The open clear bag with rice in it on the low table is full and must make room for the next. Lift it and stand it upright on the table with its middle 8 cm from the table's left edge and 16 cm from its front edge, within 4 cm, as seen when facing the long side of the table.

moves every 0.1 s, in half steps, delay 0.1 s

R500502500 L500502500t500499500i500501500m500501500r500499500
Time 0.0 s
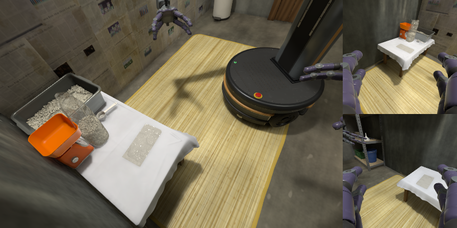C555 R490600448518515403402495481151t522413676i522587676m478587676r478413676e583575535 L602598331405529491488490599151t522588676i522412676m478412676r478588676e647477318

L492502502t500491500i500509500m500509500r500491500
L478500503t500488500i500512500m500512500r500488500
L456498505500502502500t500489500i500511500m500511500r500489500
L433496510500504502500t500492500i500511500m500511500r500489500
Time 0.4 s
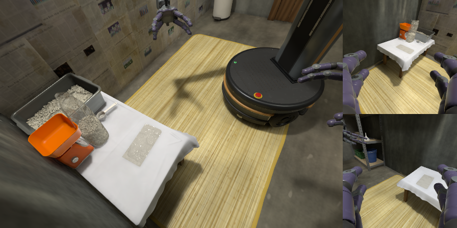C555 R490600448518515403402495481151t522413676i522587676m478587676r478413676e583575535 L597598332405529492488490599133t522576676i522424676m478424676r478576676e646477318

L413494513500506500500t500495500i500511500m500511500r500489500
L401494512498506500500t500495500i500504500m500504500r500496500
L395496514498506502500t500494500i500504500m500504500r500496500
L393496516500506502500t500501500i500505500m500505500r500495500
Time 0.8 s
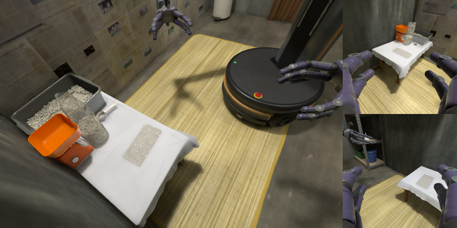C555 R490600448518515403402495481151t522413676i522587676m478587676r478413676e583575535 L576596335404527495493491599118t522569676i522432676m478432676r478568676e646476318

L393496514t500493502i500520501m500520501r500481501
L393496514500504500500t500498500i500501500m500501500r500499500
L393498514498506502500t500491500i500509500m500509500r500491500
L393500514498506502500t500501498i500491499m500491499r500509499
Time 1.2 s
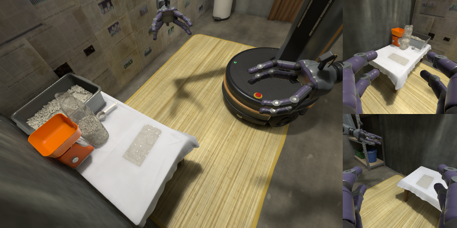C555 R490600448518515403402495481151t522413676i522587676m478587676r478413676e583575535 L555595338403526498496491600104t522565677i522442677m478442677r478559677e648479318

L393500514500506500500
L393500516500506500500
L393500516500506500500t500501500
L393502514500506500500
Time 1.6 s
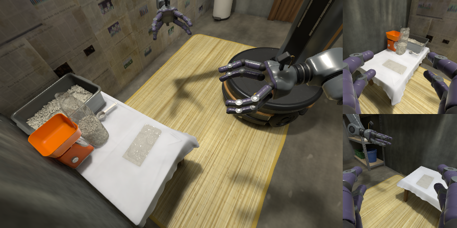C555 R490600448518515403402495481151t522413676i522587676m478587676r478413676e583575535 L528595342403524503501492600111t522566676i522435676m478435676r478565676e653496316

L393504514500506500500i500499500m500499500
L393506514500504500500
L393506514498504500500
L393506516498506502500
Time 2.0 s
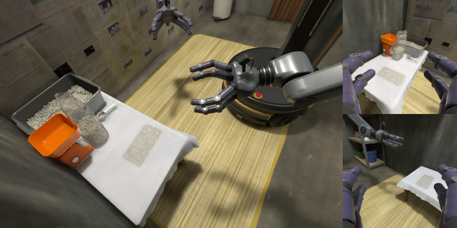C555 R490600448518515403402495481151t522413676i522587676m478587676r478413676e583575535 L505595345403523506504493600112t522566676i522435676m478435676r478565676e654522320

L399506514
L407508513500504500500
L413508513500504498500
L415508511500504500500
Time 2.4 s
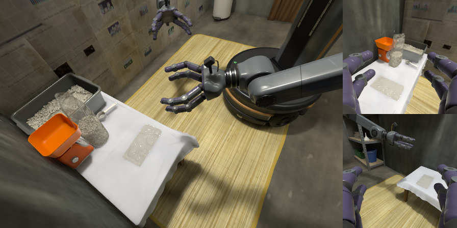C555 R490600448518515403402495481151t522413676i522587676m478587676r478413676e583575535 L486596347403521509507493599112t522566676i522435676m478435676r478565676e645534324

L415510513500504500500
L413512513498504500500
L409512513498504498500
L405512513500504498500
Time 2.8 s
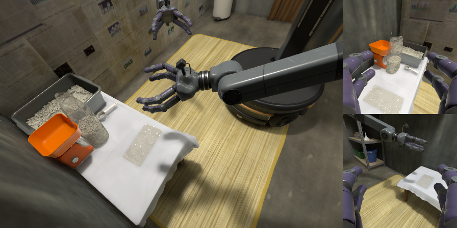C555 R490600448518515403402495481151t522413676i522587676m478587676r478413676e583575535 L467598350403520512511494599112t522566676i522435676m478435676r478565676e628537328

L399512514500504500500
L397516516498504500500
L395516516498504500500
L401514514498504500500
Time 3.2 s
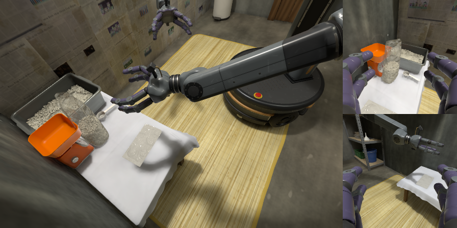C555 R490600448518515403402495481151t522413676i522587676m478587676r478413676e583575535 L445600353403519515514494599112t522566676i522435676m478435676r478565676e604536335

L417512511e400478570
L435512508e418480567
L456508505500500500500
L474506504
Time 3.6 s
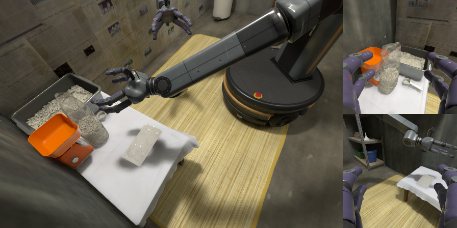C555 R490600448518515403402495481151t522413676i522587676m478587676r478413676e583575535 L427601356403518518517495598112t522566676i522435676m478435676r478565676e579532354

hold
hold
hold
hold
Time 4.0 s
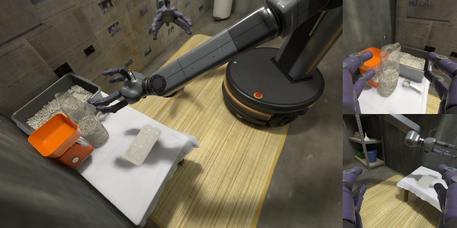C555 R490600448518515403402495481151t522413676i522587676m478587676r478413676e583575535 L426602356403519517516495598112t522566676i522435676m478435676r478565676e578532356

hold
L498504500
hold
L498504502
hold
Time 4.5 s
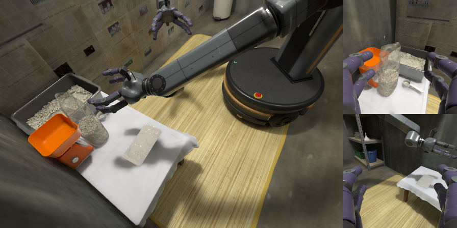C555 R490600448518515403402495481151t522413676i522587676m478587676r478413676e583575535 L425602356403519517516495598112t522566676i522435676m478435676r478565676e577532357

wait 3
R500504500
R500508500
R500510500e500510502 Le505498484
R500512502e502516502 L500500498
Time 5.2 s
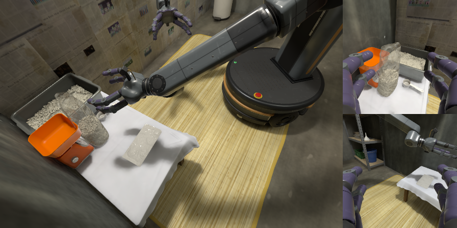C555 R490601448518515403402495481151t522413676i522587676m478587676r478413676e583575534 L426602356403519517516495599112t522566676i522435676m478435676r478565676e577532357

R500516502e502516502
R500516500e500514502 Le507502484
R500518500e500516502 Le507504482
R500520500e500520500 Le509506480
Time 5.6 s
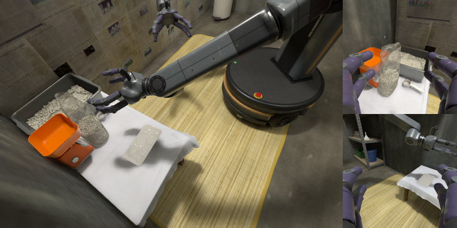C555 R490604448518515403402495481151t522413676i522587676m478587676r478413676e583578535 L426602356403519517516495599112t522566676i522435676m478435676r478565676e579533354

R500524500e500522500 Le509506480
R500526500e500524500 Le509508478
R500528500e500526502 Le509508478
R500530500e502528502 Le509510478
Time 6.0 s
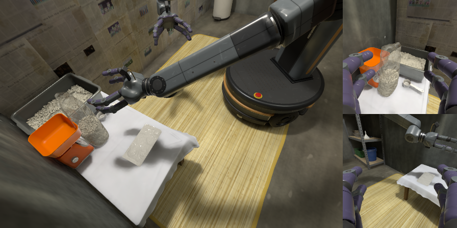C555 R490609448518515403402495481151t522413676i522587676m478587676r478413676e583584535 L425602356403519517516495599112t522566676i522435676m478435676r478565676e581536349

R500532500e502530502 Le509510478
R500534500e502532500 Le509510478
R500536500e502534500 Le509510478
R500536500e500536502 Le509512480
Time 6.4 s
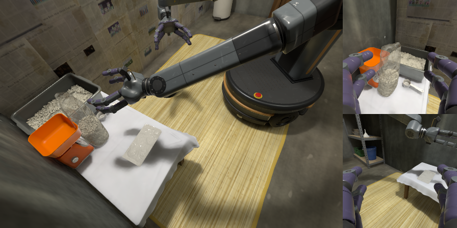C555 R490616448518515403402495481151t522413676i522587676m478587676r478413676e583591534 L426602356403519517516495599112t522566676i522435676m478435676r478565676e583539345

R500538500e500538502 L500500500e509512480
R500540500e502540502 Le509512480
R500542500e502540502 Le509512482
R500542500e500540500 Le509512482
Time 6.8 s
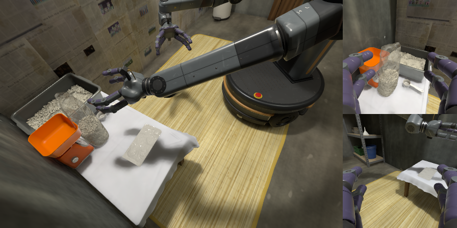C555 R490623448518515403402495481151t522413676i522587676m478587676r478413676e583597535 L426602356403519517516495599112t522566676i522435676m478435676r478565676e584542342

R500544500e500540500 Le507512484
R500544500e500540500 Le507512484
R500546500e500540500 Le507510486
R500548500e500540500 Le505508488
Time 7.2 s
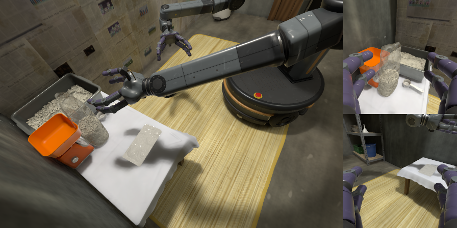C555 R490632448518515403402495481151t522413676i522587676m478587676r478413676e583606534 L426602356403519517516495599112t522566676i522435676m478435676r478565676e586545339

R500548500e500540500 Le505508488
R500546500e500540500 Le505508490
R500542500e502540502 Le505508490
R500542500e502540502 Le504506492
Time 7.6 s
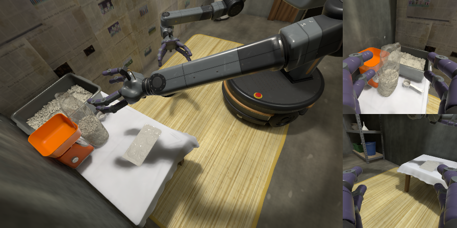C555 R490644448518514403402495481151t522413676i522587676m478587676r478413676e583617534 L426602356403519517516495599112t522566676i522435676m478435676r478565676e587549336

R500542500e502540502 Le504506492
R500542500e500540502 Le504504494
R500542500e500540502 Le502504496
R500542500e500540500 Le502502496
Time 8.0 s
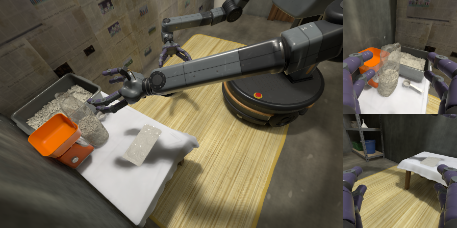C555 R490651448518515403402495481151t522413676i522587676m478587676r478413676e583624534 L426602356403519517516495598112t522566676i522435676m478435676r478565676e588551335

R500542500e502540500 Le502502498
R500540500e502540502 Le502502498
R500542500e502540502 Le502500500
R500542500e500540502 Le502500500
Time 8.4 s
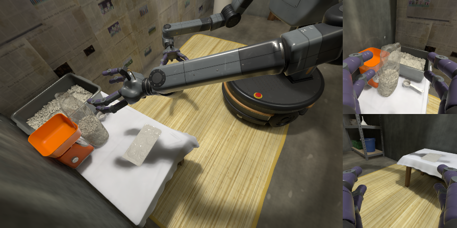C555 R490661448518515403402495481151t522413676i522587676m478587676r478413676e583634534 L426602356403519517516495598112t522566676i522435676m478435676r478565676e588553335

R500540500e502540502 Le502500502
R500540502e502540502 Le502498504
R500542502e502540500 Le502498504
R500542500e500540500 L500502502e502498506
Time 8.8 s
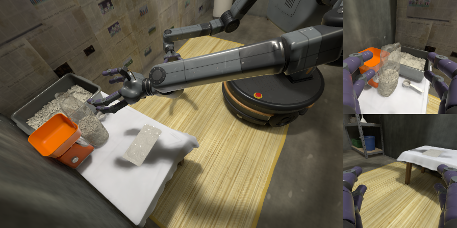C555 R490668448518515403402495481151t522413676i522587676m478587676r478413676e583641534 L426602356403519517516495599112t522566676i522435676m478435676r478565676e589554335

R500542498e500540500 Le502498508
R500542500e500540502 Le502498508
R500542500e500540502 Le501496510
R500540500e500540502 Le501496512
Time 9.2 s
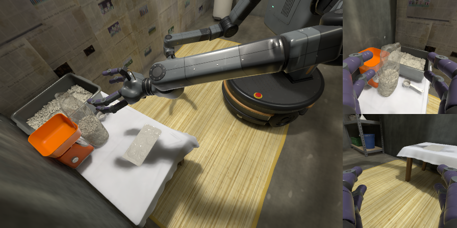C555 R490678448518515403402495481151t522413676i522587676m478587676r478413676e583652534 L426602356403519517516494598112t522566676i522435676m478435676r478565676e589555337

R500538500e502540502 Le501498512
R500538500e502540502 Le501498514
R500536500e502540502 Le501498516
R500534500e502540502 L500504500e501498516
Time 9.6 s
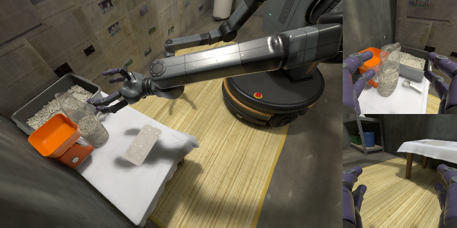C555 R490686448518515403402495481151t522413676i522587676m478587676r478413676e583661534 L426602356403519517517495598112t522566676i522435676m478435676r478565676e590556339

R500532500e502536502 Le501498516
R500530500e500530502 L500502500e501498514
R500528500e500526502 Le501496514
R500526500e500524500 Le501498514
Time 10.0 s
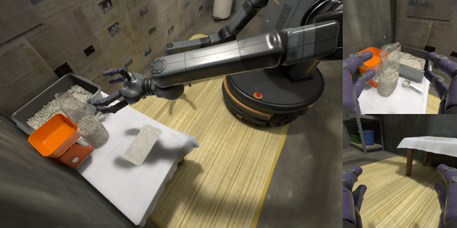C555 R490692448518515403402495481151t522413676i522587676m478587676r478413676e583666535 L426602356403519517516494598112t522566676i522435676m478435676r478565676e590556341

R500524500e500522500 Le501498512
R500522500e500520500 Le501498510
R500520500e500516502 Le501498510
R500518500e500514502 Le501498510
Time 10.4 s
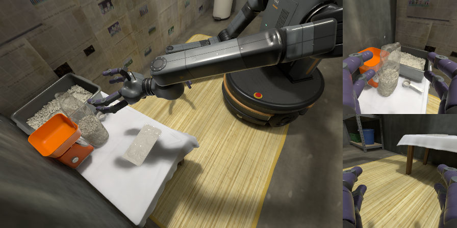C555 R490697448518515403402495481151t522413676i522587676m478587676r478413676e583672535 L426602356403519517517495598112t522566676i522435676m478435676r478565676e590557343

R500514500e500512500
R500512500e500510500
R500510500e500508502
R500508500e500506502
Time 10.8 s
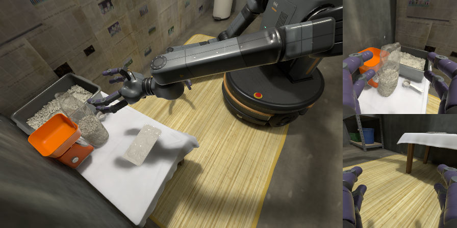C555 R490700448518514403402495481151t522413676i522587676m478587676r478413676e583674535 L426602356403519517517495598112t522566676i522435676m478435676r478565676e590557344

L500504500
hold
hold
L492512500496496502500t500494500i500505500m500505500r500495500
L484522499492492504500
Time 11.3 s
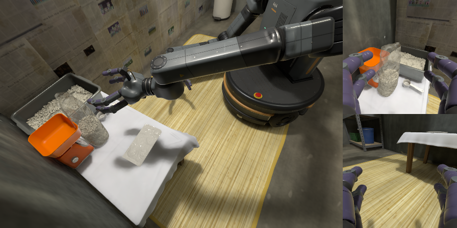C555 R490700448518515403402495481151t522413676i522587676m478587676r478413676e583675535 L425602356403519517516495598112t522566676i522435676m478435676r478565676e590557345

L470538498490486503500i500505500m500505500r500495500
L460546498488482505500i500505500m500505500r500495500
L450550497486482507500t500499500i500505500m500505500r500495500e464596492
L444546491485480509500t500499500e455592509
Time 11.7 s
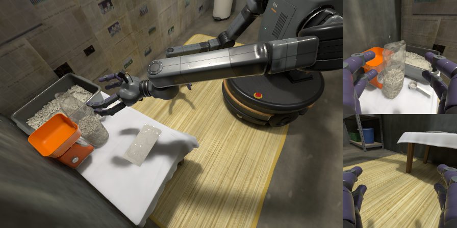C555 R490700448518515403402495481151t522413676i522587676m478587676r478413676e583675535 L418610356402517505506504600100t522560676i522441676m478441676r478559676e584574343

L438536490488482507500t500497500e450584527
L436534492492486506500t500496500e448578541
L440532491494488506500t500497500i500506500m500506500r500494500e449562551
L446526495494492504500t500499500i500501500m500501500r500499500e451542559
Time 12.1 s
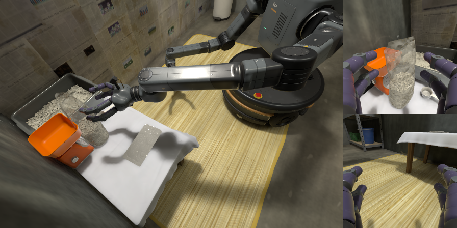C555 R490700448518515403402495481151t522413676i522587676m478587676r478413676e583675535 L405618353401513492494512599094t522557676i522444676m478444676r478556676e573589351

L452516495496494504500t500498500i500505500m500505500r500495500e456518568
L458516496t500499500i500498500m500498500r500502500
L466518498500498500500
L472506496500498500500
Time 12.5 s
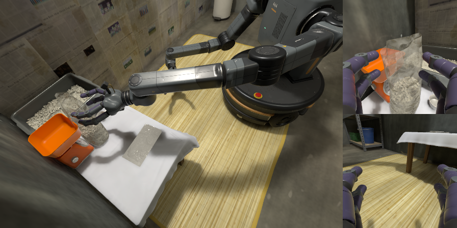C555 R490700448518515403402495481151t522413676i522587676m478587676r478413676e583675535 L395622351401511489490514599089t522555676i522447676m478447676r478553676e563592367

L480490499
L488488501
L494496500
hold
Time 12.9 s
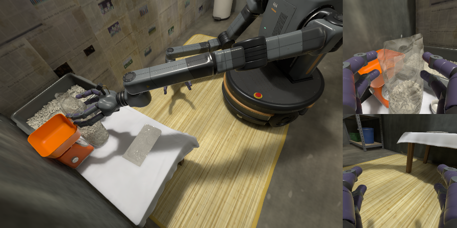C555 R490700448518515403402495481151t522413676i522587676m478587676r478413676e583674535 L391622351401511489490514599091t522555676i522445676m478445676r478555676e559592378

hold
hold
L500502500498500502500
hold
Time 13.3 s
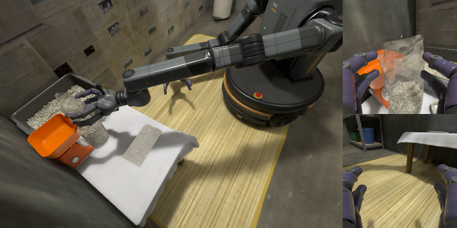C555 R490700448518515403402495481151t522413676i522587676m478587676r478413676e583674535 L391621351401511488490514598091t522555676i522445676m478445676r478555676e558593380

L500504498500500500500
hold
hold
hold
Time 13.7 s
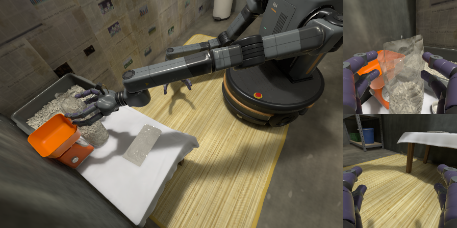C555 R490700448518515403402495481151t522413676i522587676m478587676r478413676e583674535 L391621351401510488490514598091t522555676i522445676m478445676r478555676e558593380

hold
hold
hold
hold
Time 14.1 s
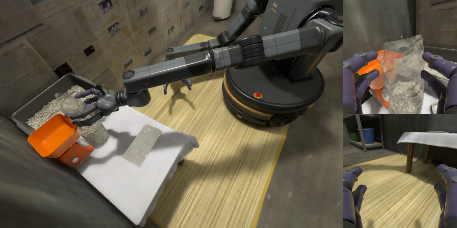C555 R490700448518515403402495481151t522413676i522587676m478587676r478413676e583674535 L391621351401510488490514598091t522555676i522445676m478445676r478555676e558593380

hold
hold
hold
hold
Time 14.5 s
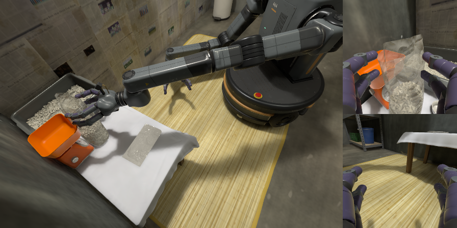C555 R490700448518515403402495481151t522413676i522587676m478587676r478413676e583674535 L391621351401511488490514598091t522555676i522445676m478445676r478555676e558593380

hold
hold
hold
hold
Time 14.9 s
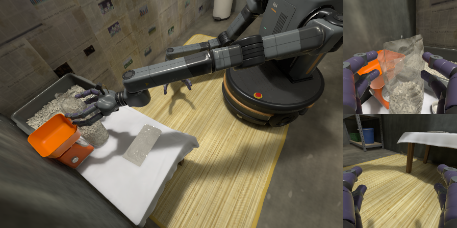C555 R490700448518515403402495481151t522413676i522587676m478587676r478413676e583674535 L391621351401511488490514598091t522555676i522445676m478445676r478555676e558593380

hold
hold
hold
hold
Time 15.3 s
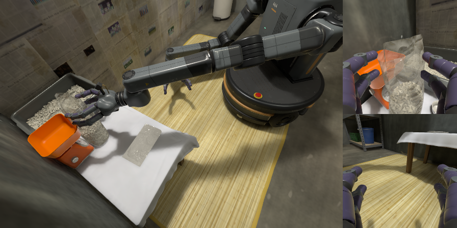C555 R490700448518515403402495481151t522413676i522587676m478587676r478413676e583674535 L391621351401511488490514598091t522555676i522445676m478445676r478555676e558593380

hold
hold
hold
hold
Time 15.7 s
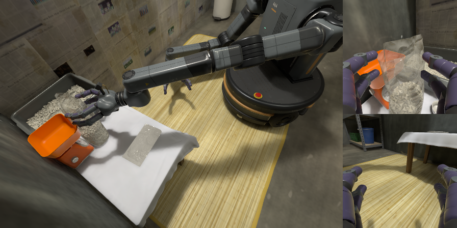C555 R490700448518515403402495481151t522413676i522587676m478587676r478413676e583674535 L391621351401511488490514598091t522555676i522445676m478445676r478555676e558593380

hold
hold
hold
hold
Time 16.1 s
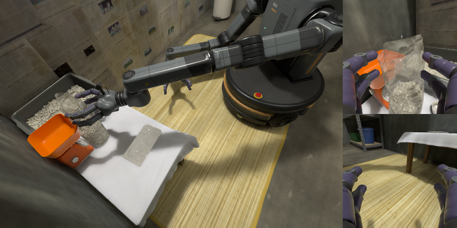C555 R490700448518515403402495481151t522413676i522587676m478587676r478413676e583674535 L391621351401511488490514598091t522555676i522445676m478445676r478555676e558593380

hold
hold
hold
hold
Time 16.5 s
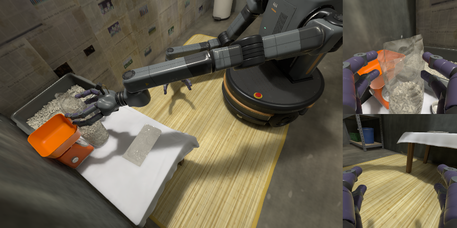C555 R490700448518515403402495481151t522413676i522587676m478587676r478413676e583674535 L391621351401511488490514598091t522555676i522445676m478445676r478555676e558593380

hold
hold
hold
hold
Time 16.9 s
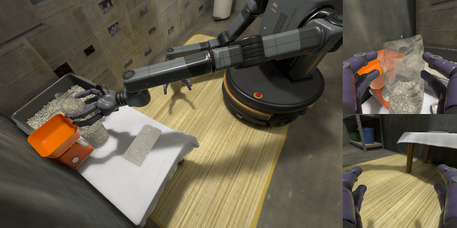C555 R490700448518515403402495481151t522413676i522587676m478587676r478413676e583674535 L391621351401511488490514598091t522555676i522445676m478445676r478555676e558593380

hold
hold
hold
hold
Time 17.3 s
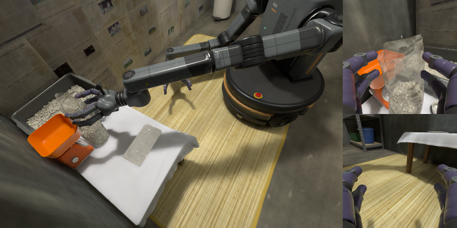C555 R490700448518515403402495481151t522413676i522587676m478587676r478413676e583674535 L391621351401511488490514598091t522555676i522445676m478445676r478555676e558593380

hold
Lt500495500i500505500m500505500r500495500
hold
Lt500495500i500505500m500505500r500495500
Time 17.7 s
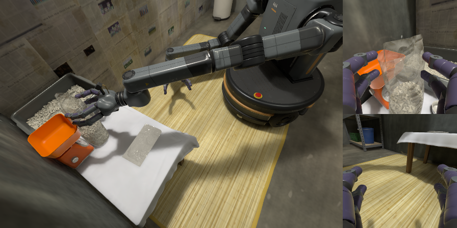C555 R490700448518515403402495481151t522413676i522587676m478587676r478413676e583674535 L391621351401511488490514598090t522554676i522445676m478446676r478555676e558593380

Lt500495500i500505500m500505500r500495500
Lt500495500i500505500m500505500r500495500
Lt500495500i500505500m500505500r500495500
Lt500495500i500505500m500505500r500495500
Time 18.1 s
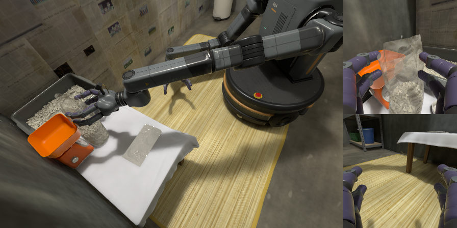C555 R490700448518515403402495481151t522413676i522587676m478587676r478413676e583674535 L391621351401511488490514598075t522547676i522453676m478453676r478548676e558593380

Lt500495500i500505500m500505500r500495500
Lt500495500i500505500m500505500r500495500
Lt500495500i500505500m500505500r500495500
Lt500495500i500505500m500505500r500495500
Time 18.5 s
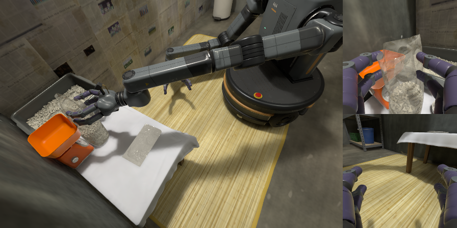C555 R490700448518515403402495481151t522413676i522587676m478587676r478413676e583674535 L391621351401511488490514598063t522541676i522458676m478458676r478542676e558593380

Lt500495500i500505500m500505500r500495500
Lt500495500i500505500m500505500r500495500
Lt500495500i500505500m500505500r500495500
Lt500495500i500505500m500505500r500495500
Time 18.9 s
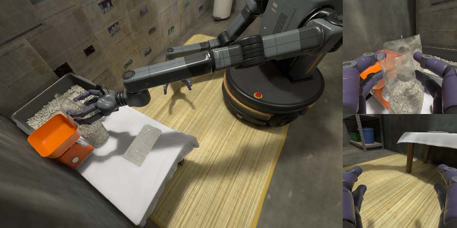C555 R490700448518515403402495481151t522413676i522587676m478587676r478413676e583674535 L391621351401510488490514598052t522535676i522464676m478464676r478537676e558593380

Lt500495500i500505500m500505500r500495500
Lt500495500i500505500m500505500r500495500
Lt500495500i500505500m500505500r500495500
Lt500495500i500505500m500505500r500495500
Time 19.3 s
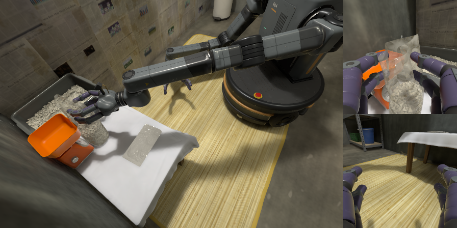C555 R490700448518515403402495481151t522413676i522587676m478587676r478413676e583674535 L391621351401510488490514598041t522529676i522469676m478469676r478532676e558593380

Lt500495500i500505500m500505500r500495500
Lt500495500i500505500m500505500r500495500
Lt500495500i500505500m500505500r500495500
Lt500495500i500505500m500505500r500495500
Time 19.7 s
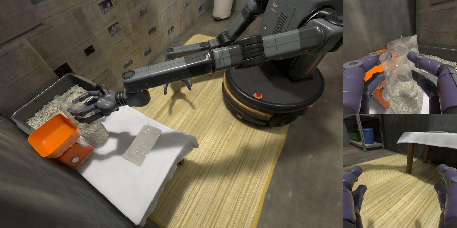C555 R490700448518515403402495481151t522413676i522587676m478587676r478413676e583674535 L391621351401510488490514598029t522523676i522474676m478474676r478527676e558593380

Lt500495500i500505500m500505500r500495500
Lt500495500i500505500m500505500r500495500
Lt500496500i500505500m500506500r500495500
Lt500496500i500505500m500506500r500494500
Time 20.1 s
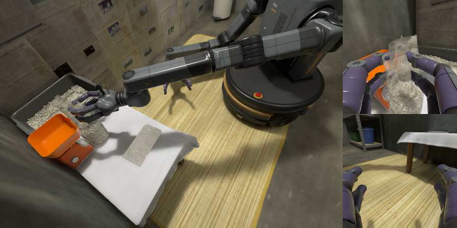C555 R490700448518515403402495481151t522413676i522587676m478587676r478413676e583674535 L391621351401510488490514598016t522516676i522481676m478480676r478520676e558593380

Lt500496500i500505500m500506500r500494500
Lt500496500i500505500m500506500r500494500
Lt500496500i500505500m500506500r500494500
Lt500496501i500506500m500506500r500494500
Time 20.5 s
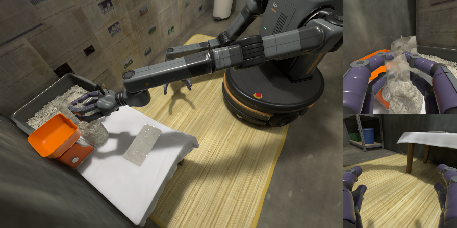C555 R490700448518515403402495481151t522413676i522587676m478587676r478413676e583674535 L391621351401511488490514598005t522511676i522486676m478487676r478514676e558593380

Lt500495500i500506499m500506499r500494499
Lt500495499i500506499m500507499r500493499
Lt500493499i500507499m500507499r500493499
Lt500498499i500503499m500508499r500492499
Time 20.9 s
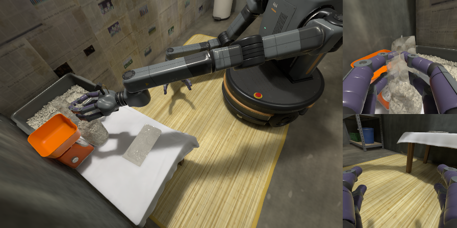C555 R490700448518515403402495481151t522413676i522587676m478587676r478413676e583674535 L391621351401511488490514598001t522509677i522488677m478490677r478511677e558593380

Lt500493497i500510496m500510496r500491496
Lt500483492i500524489m500524488r500476488
Lt500475487i500535481m500535479r500465480
Lt500472485i500538478m500538476r500461477
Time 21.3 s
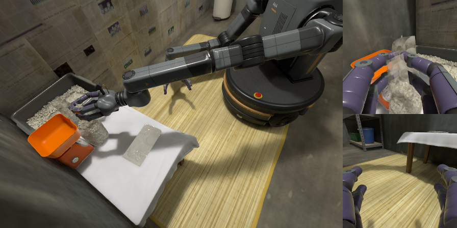C555 R490700448518515403402495481151t522413676i522587676m478587676r478413676e583674535 L391621351401511488490514598000t522508677i522489677m478491678r478511678e558593380

Lt500473485
Li500538478
hold
hold
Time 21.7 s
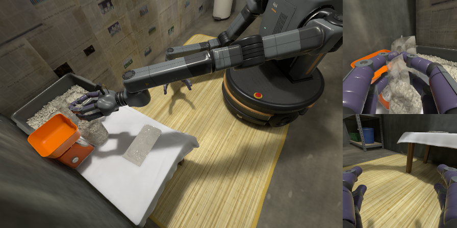C555 R490700448518515403402495481151t522413676i522587676m478587676r478413676e583674535 L391621351401511488490514598000t522507677i522489677m478491677r478510677e558593380

hold
hold
hold
hold
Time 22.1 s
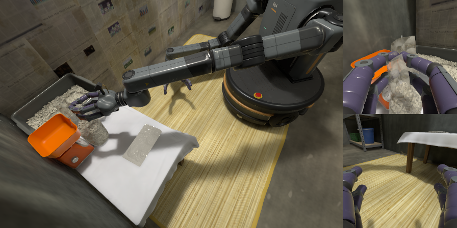C555 R490700448518515403402495481151t522413676i522587676m478587676r478413676e583674535 L391621351401511488490514598000t522507677i522489677m478492677r478510677e558593380

hold
hold
hold
hold
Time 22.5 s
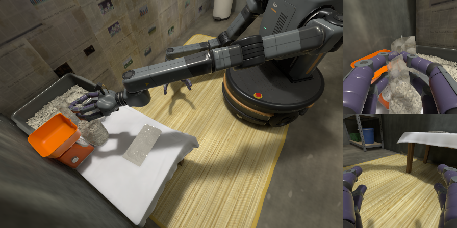C555 R490700448518515403402495481151t522413676i522587676m478587676r478413676e583674535 L391621351401511488490514598000t522507677i522489677m478492677r478511677e558593380

hold
Lm500537477
hold
hold
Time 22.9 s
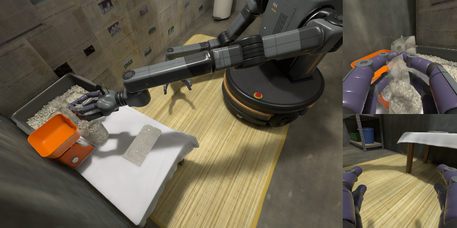C555 R490700448518515403402495481151t522413676i522587676m478587676r478413676e583674535 L391621351401511488490514598000t522507677i522489677m478492677r478511678e558593380

hold
hold
hold
hold
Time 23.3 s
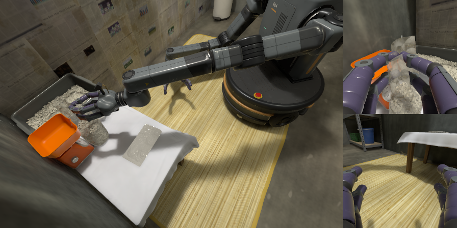C555 R490700448518515403402495481151t522413676i522587676m478587676r478413676e583674535 L391621351401511488490514598000t522507677i522489677m478492677r478511678e558593380

hold
hold
hold
hold
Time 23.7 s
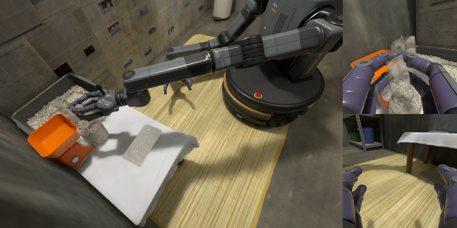C555 R490700448518515403402495481151t522413676i522587676m478587676r478413676e583674535 L391621351401511488490514598000t522507677i522489677m478492677r478511678e558593380

hold
hold
hold
hold
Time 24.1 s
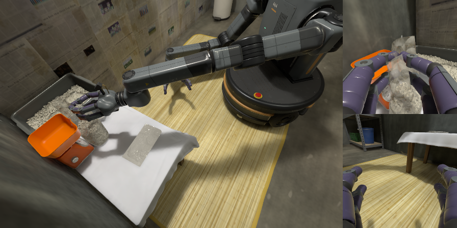C555 R490700448518515403402495481151t522413676i522587676m478587676r478413676e583674535 L391621351401511488490514598000t522507677i522489677m478492677r478511678e558593380

hold
hold
hold
hold
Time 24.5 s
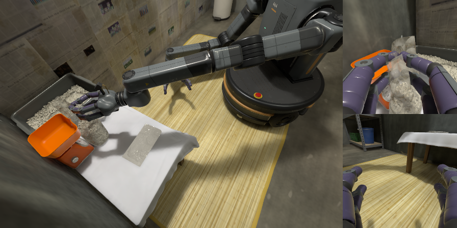C555 R490700448518515403402495481151t522413676i522587676m478587676r478413676e583674535 L391621351401511488490514598000t522507677i522489677m478492677r478511678e558593380

hold
hold
hold
hold
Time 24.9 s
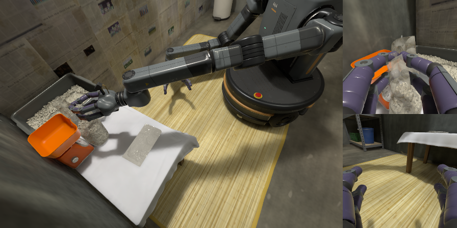C555 R490700448518515403402495481151t522413676i522587676m478587676r478413676e583674535 L391621351401511488490514598000t522507676i522489677m478492677r478511678e558593380

hold
hold
Lr500461476
hold
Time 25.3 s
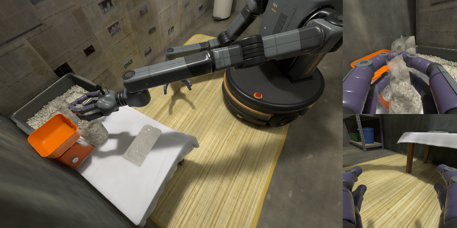C555 R490700448518515403402495481151t522413676i522587676m478587676r478413676e583674535 L391621351401511488490514598000t522507676i522489677m478493676r478512678e558593380

hold
hold
hold
hold
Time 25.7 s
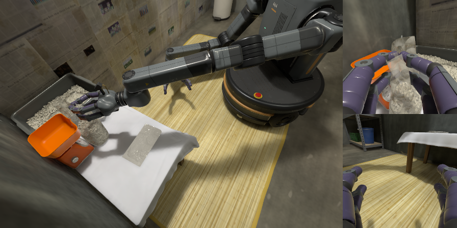C555 R490700448518515403402495481151t522413676i522587676m478587676r478413676e583674535 L391621351401510488490514598000t522507677i522489677m478493676r478512678e558593380

hold
hold
hold
L506502500
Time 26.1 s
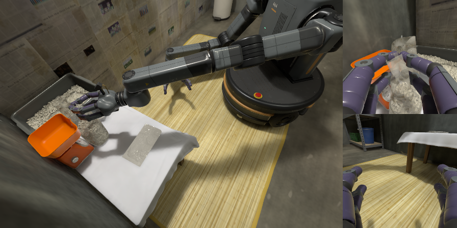C555 R490700448518515403402495481151t522413676i522587676m478587676r478413676e583674535 L391621351401511488490514598000t522507677i522489677m478493676r478512678e558593380

L510492505
L512476505
L512466509
L514458505
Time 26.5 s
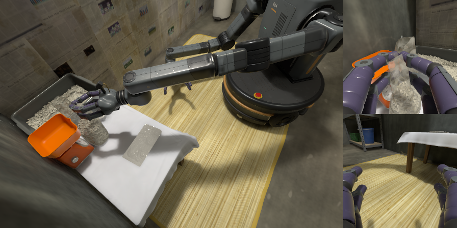C555 R490700448518515403402495481151t522413676i522587676m478587676r478413676e583674535 L392620352401511488489515598000t523507677i522489677m478493676r478512678e561590373

L514452503
R500500500 L514446507
L516450507
L516462507
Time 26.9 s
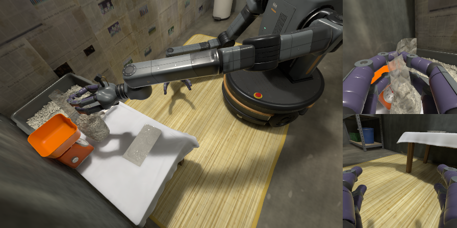C555 R490701448518515403402495481151t522413676i522587676m478587676r478413676e583674535 L394610353401511488490514598000t522507677i522489677m478493676r478512678e564581366

L514474505
L512484507
L512488507
hold
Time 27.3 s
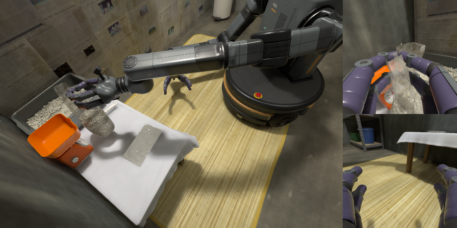C555 R490701448518515403402495481151t522413676i522587676m478587676r478413676e583674535 L397606354401511488490514598000t522507676i522489677m478493676r478512678e567578364

hold
hold
hold
L502494500
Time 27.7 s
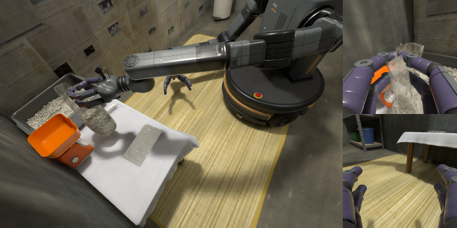C555 R490701448518515403402495481151t522413676i522587676m478587676r478413676e583674535 L398606355401511488490514598000t522507676i522489677m478493676r478512678e567578362

hold
hold
hold
hold
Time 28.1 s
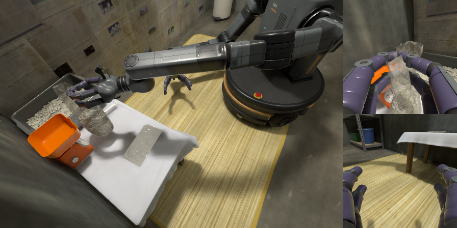C555 R490701448518515403402495481151t522413676i522587676m478587676r478413676e583674535 L398605355401511488490514598000t522506676i522489677m478493676r478512678e567578362

hold
hold
hold
Li500539477
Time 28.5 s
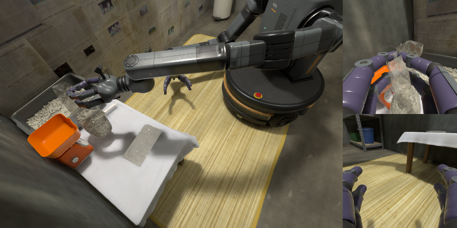C555 R490701448518515403402495481151t522413676i522587676m478587676r478413676e583674535 L398605355401511488490514598000t521506676i522488678m478493676r478512678e567578362

hold
hold
hold
Lm500535479
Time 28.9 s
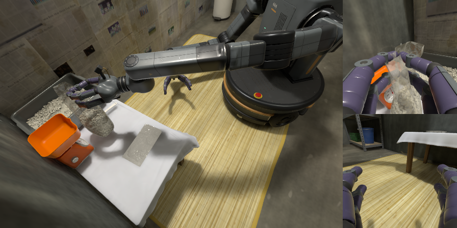C555 R490701448518515403402495481151t522413676i522587676m478587676r478413676e583674535 L398606355401511488490514598000t522505676i522487678m478493676r478512678e568578362

hold
hold
hold
hold
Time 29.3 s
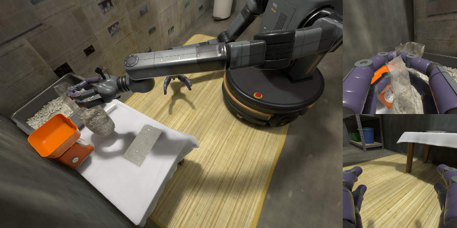C555 R490701448518515403402495481151t522413676i522587676m478587676r478413676e583674535 L398605355401511488490514598000t522505676i522487678m478493676r478512678e568578362

Li500540476
hold
hold
hold
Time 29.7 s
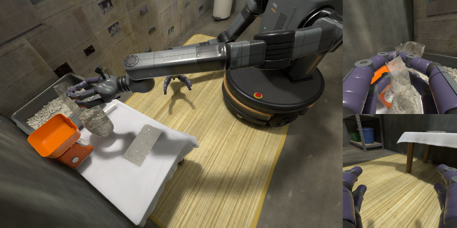C555 R490701448518515403402495481151t522413676i522587676m478587676r478413676e583674535 L398605355401511488490514598000t521505675i522487678m478493676r478512678e568578362

hold
hold
hold
hold
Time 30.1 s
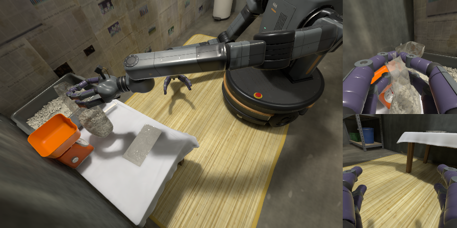C555 R490701448518515403402495481151t522413676i522587676m478587676r478413676e583674535 L398605355401511488490514598000t521505676i522487678m478493676r478512678e567578362

hold
hold
hold
hold
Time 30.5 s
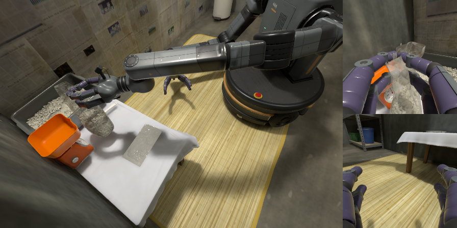C555 R490701448518515403402495481151t522413676i522587676m478587676r478413676e583674535 L398605355401511488490514598000t521507676i522488678m478494676r478512678e568578362

hold
hold
hold
hold
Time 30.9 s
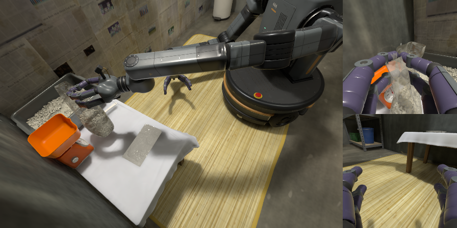C555 R490701448518515403402495481151t522413676i522587676m478587676r478413676e583674535 L398606355401511488490514598000t521507677i522488678m478493676r478512678e568578362

hold
hold
L502494500500500502500
hold
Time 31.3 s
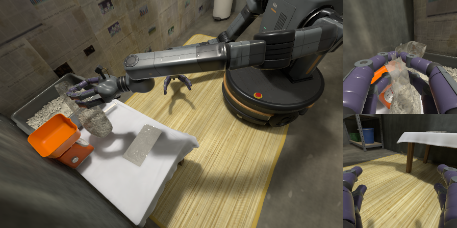C555 R490701448518515403402495481151t522413676i522587676m478587676r478413676e583674535 L398605355401511488490514598000t521506676i522488678m478494676r478512678e568578362

hold
hold
hold
hold
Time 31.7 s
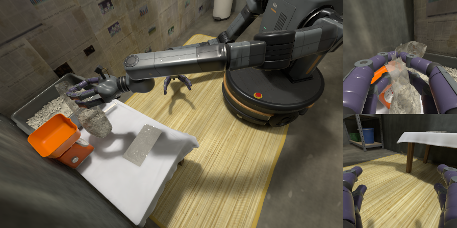C555 R490701448518515403402495481151t522413676i522587676m478587676r478413676e583674535 L398605355401511488490514598000t521506676i522488678m478494676r478512678e568578362

hold
hold
hold
hold
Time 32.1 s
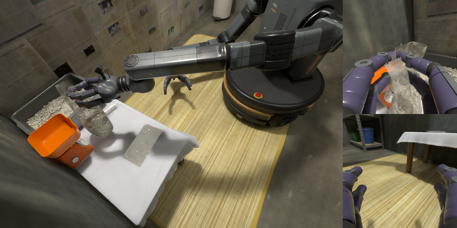C555 R490701448518515403402495481151t522413676i522587676m478587676r478413676e583674535 L398605355401511488490514598000t521506676i522488678m478494676r478512678e568578362

hold
hold
L504496500
L508496498500498502500e505506484
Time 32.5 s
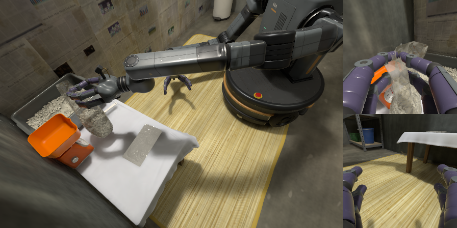C555 R490701448518515403402495481151t522413676i522587676m478587676r478413676e583674535 L398605355401511488490514598000t521506676i522488678m478494675r478513678e568578361

L512496495500496502500e509506478
L516496493500494502500e511502477
L521496491502492502500e514504473
L523494489502492502500e518500473
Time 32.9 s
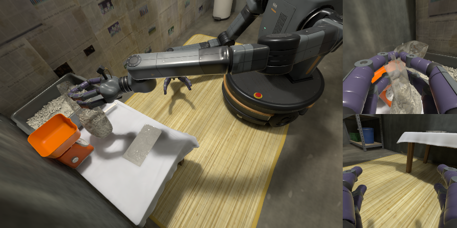C555 R490701448518515403402495481151t522413676i522587676m478587676r478413676e583675535 L400606353402511485486514598000t521506676i522488678m478494675r478513679e571580356

L527494486500490502500e520500471
L531492486502488500500e522498471
L535494484502486500500e522494473
L539494482502484502500
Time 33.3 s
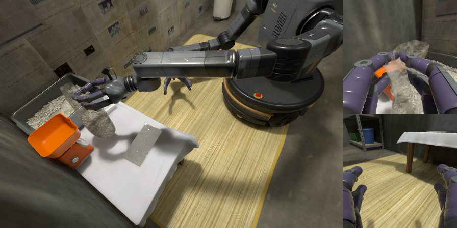C555 R490701448518515403402495481151t522413676i522587676m478587676r478413676e583675535 L405605350403511478480512597000t521506676i522488678m478494675r478513679e574580351

L543494478502484502500
L545494477502482502500
L548494475502480502500
L552496475502478502500
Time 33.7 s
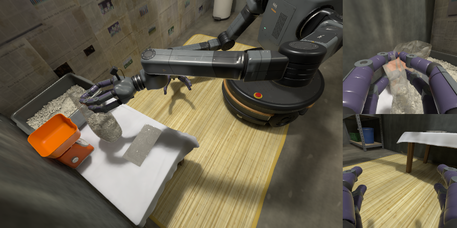C555 R490701448518515403402495481151t522413676i522587676m478587676r478413676e583675535 L416605344407511465466510594000t522506676i522487678m478494675r478513679e581579344

L556496469502476502500
L560496469502476502500
L564494468504474504500
L566494466504472504500
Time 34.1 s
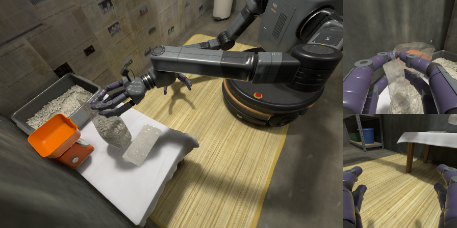C555 R490701448518515403402495481151t522413676i522587676m478587676r478413676e583675535 L428605337414511450451508587000t522506676i522487678m478494676r478513679e587579338

L564496466502474502500e519488487
L560496467502474502500
L556496469502476502500
L552496473502476504500
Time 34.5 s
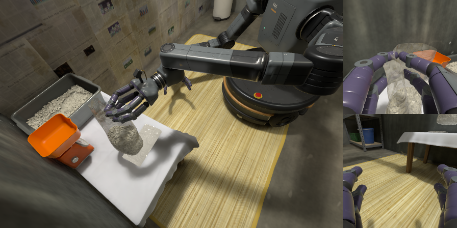C555 R490701448518515403402495481151t522413676i522587676m478587676r478413676e583675535 L441605330423510437437505577000t522506676i522487678m478494676r478513678e590578336

L550498475502478504500
L545500477502480502500
L541500478500482502500
L535504480500484502500
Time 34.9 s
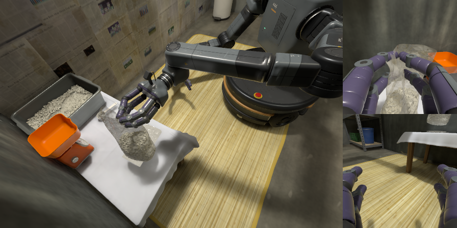C555 R490701448518515403402495481151t522413676i522587676m478587676r478413676e583675535 L452605324434511426426503567000t522506676i522487678m478493676r478512678e593578333

L533510482500484502500e500490502
L529520484500486502500e498482506
L525524487502488504500e496488506
L523528489502490504500e496502502
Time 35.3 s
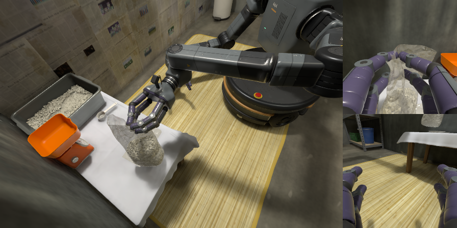C555 R490701448518515403402495481151t522413676i522587676m478587676r478413676e583674535 L460608319442510419419502559000t522506676i522487678m478494676r478512678e594577333

L521528491500492502500e498506500
L520530493500492502500
L518530499500494502500
L516528501
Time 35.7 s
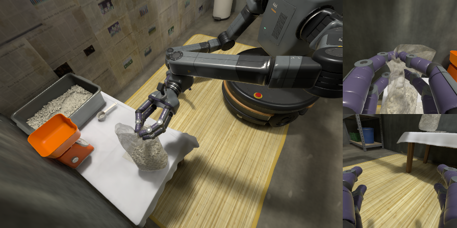C555 R490701448518515403402495481151t522413676i522587676m478587676r478413676e583675535 L465615316447510416415500553000t522506676i522487678m478494676r478512678e594578333

L514524503
L510522505
L506522504500498500500
L506516502
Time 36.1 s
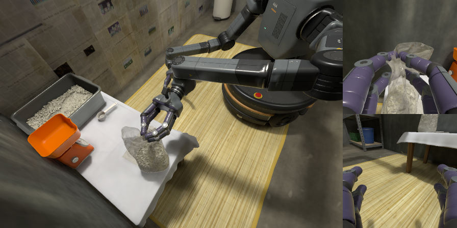C555 R490700448518515403402495481151t522413676i522587676m478587676r478413676e583675535 L467620317448510415415500552000t522506676i522487678m478494676r478512678e594580332

L504510500
hold
hold
hold
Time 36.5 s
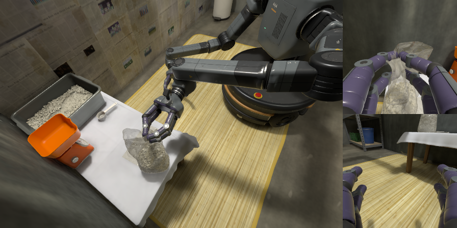C555 R490700448518515403402495481151t522413676i522587676m478587676r478413676e583675535 L468622317449510415414500552000t522506676i522487678m478493676r478512678e594580332

hold
hold
hold
hold
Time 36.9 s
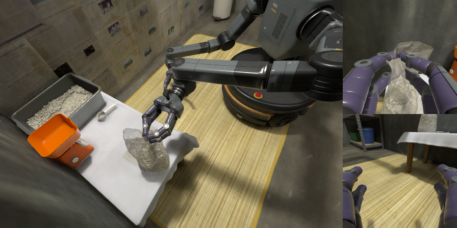C555 R490700448518515403402495481151t522413676i522587676m478587676r478413676e583675535 L468622317449510415414500552000t522506676i522487678m478493676r478512678e594580332

hold
hold
hold
Lm500536478
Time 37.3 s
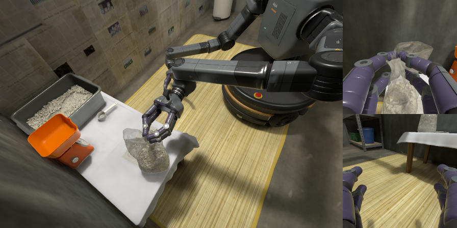C555 R490700448518515403402495481151t522413676i522587676m478587676r478413676e583675535 L468622317449510415414500552000t522506676i522487678m478493676r478512678e594580332

hold
hold
hold
hold
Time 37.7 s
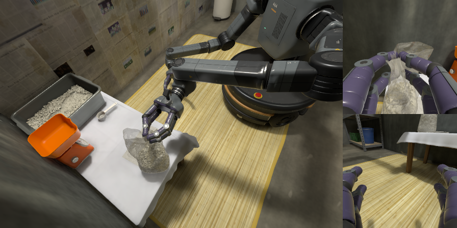C555 R490700448518515403402495481151t522413676i522587676m478587676r478413676e583675535 L468622317449510415414500552000t522506676i522487678m478493676r478512678e594580332

hold
hold
hold
hold
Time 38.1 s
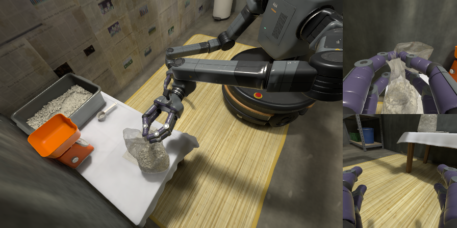C555 R490700448518515403402495481151t522413676i522587676m478587676r478413676e583675535 L468622317449510415414500552000t522506676i522487678m478493676r478512678e594580332

hold
hold
hold
hold
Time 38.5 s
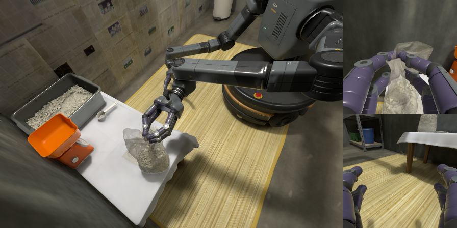C555 R490700448518515403402495481151t522413676i522587676m478587676r478413676e583675535 L468622317449510415414500552000t522506676i522487678m478493676r478512678e594580332

hold
hold
hold
hold
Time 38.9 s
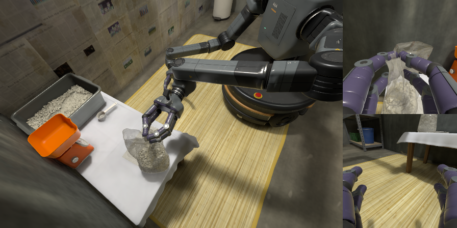C555 R490700448518515403402495481151t522413676i522587676m478587676r478413676e583675535 L468622317449510415414500552000t523506676i522487678m478493676r478512678e594580332

hold
hold
hold
hold
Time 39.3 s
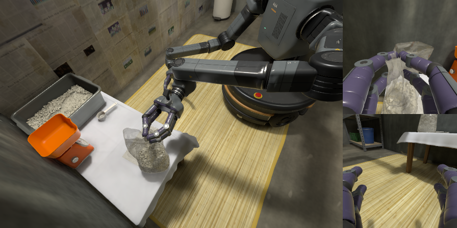C555 R490700448518515403402495481151t522413676i522587676m478587676r478413676e583675535 L468622317449510415414500552000t523506676i522487678m478493676r478512678e594580332

hold
hold
hold
hold
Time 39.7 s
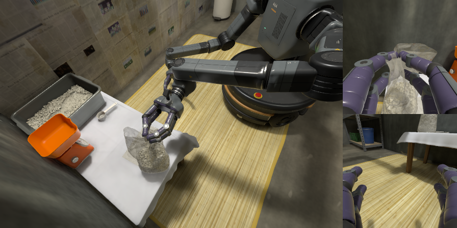C555 R490700448518515403402495481151t522413676i522587676m478587676r478413676e583675535 L468622317449510415414500552000t523506676i522488678m478493676r478511678e594580332

hold
hold
hold
hold
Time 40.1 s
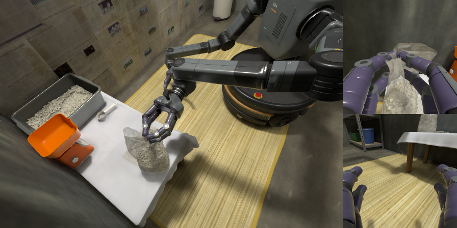C555 R490700448518515403402495481151t522413676i522587676m478587676r478413676e583675535 L468622317449510415414500552000t523506676i522488678m478493676r478511678e594580332

hold
hold
hold
hold
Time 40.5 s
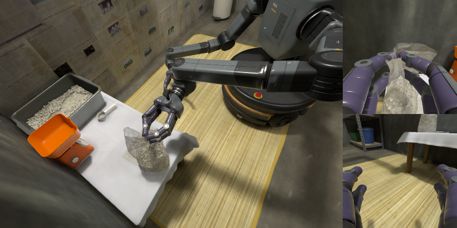C555 R490700448518515403402495481151t522413676i522587676m478587676r478413676e583675535 L468622317449510415414500552000t523506676i522488678m478493676r478511678e594580332

hold
hold
hold
L500498500
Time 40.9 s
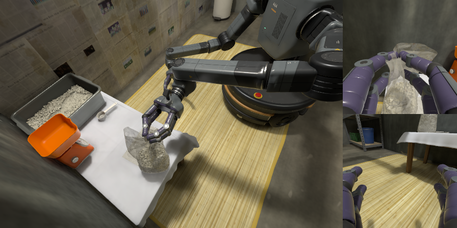C555 R490700448518515403402495481151t522413676i522587676m478587676r478413676e583675535 L468622317449510415414500552000t523506676i522488678m478493676r478511678e594580332

hold
hold
hold
hold
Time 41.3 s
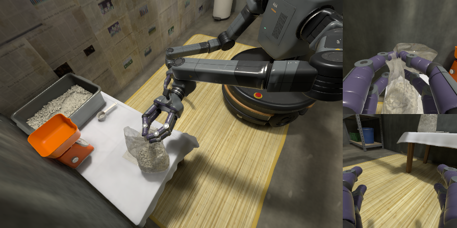C555 R490700448518515403402495481151t522413676i522587676m478587676r478413676e583675535 L468621317449510415414500552000t523506676i522488678m478493676r478511678e594580332

L500506500t499483491i500531483m500526485r500470483
Lt499513500i500499496m500494498r500502496
Lt499536502i500464500m500459502r500536500
Lt499551500i500458500m500449500r500545499
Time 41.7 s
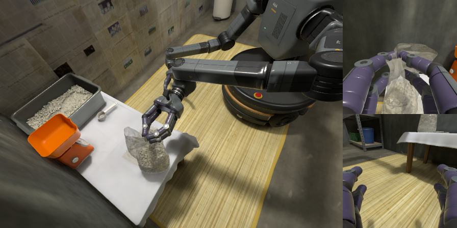C555 R490700448518515403402495481151t522413676i522587676m478587676r478413676e583675535 L468622317449510415414500552000t523508676i522489677m478492676r478512677e594580332

Lt500542499i500456501m500453500r500544500
Lt500522498i500475498m500476498
hold
Li500495499
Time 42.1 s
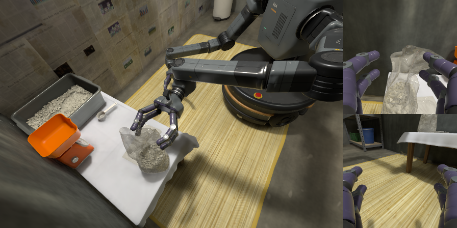C555 R490700448518515403402495481151t522413676i522587676m478587676r478413676e583675535 L468622317449510415414500552094t522558676i522445677m478442676r478557676e594580332

Lr500501500
hold
L500498502
L502492502
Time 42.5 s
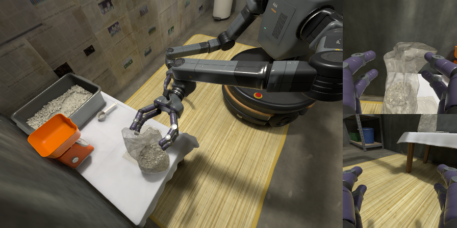C555 R490700448518515403402495481151t522413676i522587676m478587676r478413676e583675535 L468622317449510415414500552100t522560676i522440676m478441676r478560676e594580332

L504478506500502498500
L506464508502502498500
L507448512504502498500
L511438519504502498500
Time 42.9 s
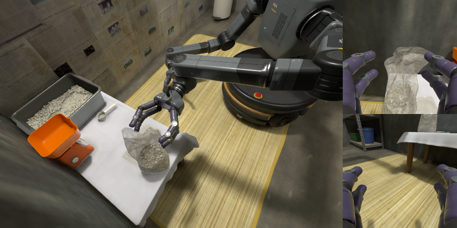C555 R490700448518515403402495481151t522413676i522587676m478587676r478413676e583675535 L469617318448511415415500552100t522560676i522440676m478441676r478560676e596579332

L518432529504502496500
L522432537506502496500
L528434542506504496500
L531442550508504494500
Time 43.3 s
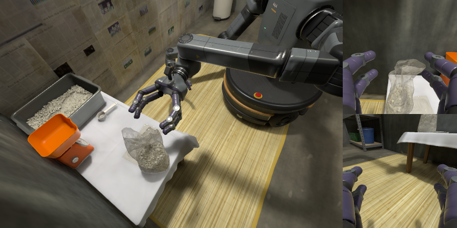C555 R490700448518514403402495481151t522413676i522587676m478587676r478413676e583675535 L473601325446516417416500555100t522560676i522440676m478441676r478560676e602573330

L531452550508504494500
L527462548506504494500e510478503
L522478537504502496500e506480504
L514486527504500498500
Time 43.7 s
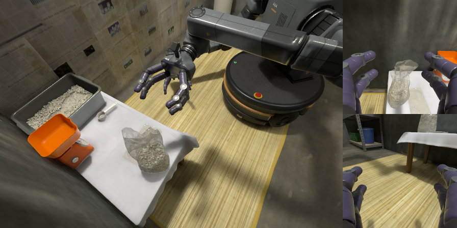C555 R490700448518515403402495481151t522413676i522587676m478587676r478413676e583675535 L479592335444522420418501557100t522560676i522440676m478441676r478560676e604570329

L507496512
L504500504
hold
hold
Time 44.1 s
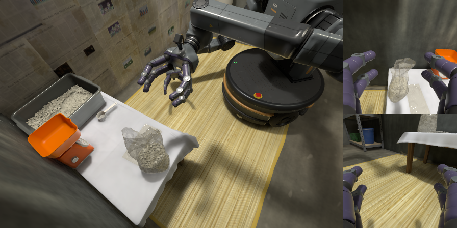C555 R490700448518515403402495481151t522413676i522587676m478587676r478413676e583675535 L481590339444524421418500557100t522560676i522440676m478441676r478560676e605568330

hold
hold
hold
hold
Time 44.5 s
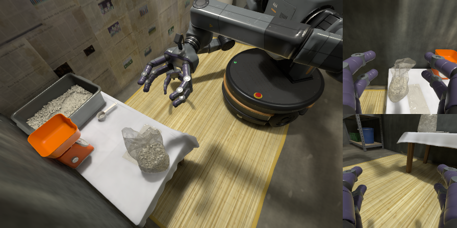C555 R490700448518515403402495481151t522413676i522587676m478587676r478413676e583675535 L481590339444524420418500557100t522560676i522440676m478441676r478560676e605568330

hold
hold
hold
hold
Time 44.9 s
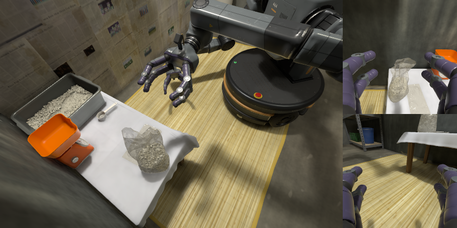C555 R490700448518515403402495481151t522413676i522587676m478587676r478413676e583675535 L481590339444524420418500557100t522560676i522440676m478441676r478560676e605568330

done
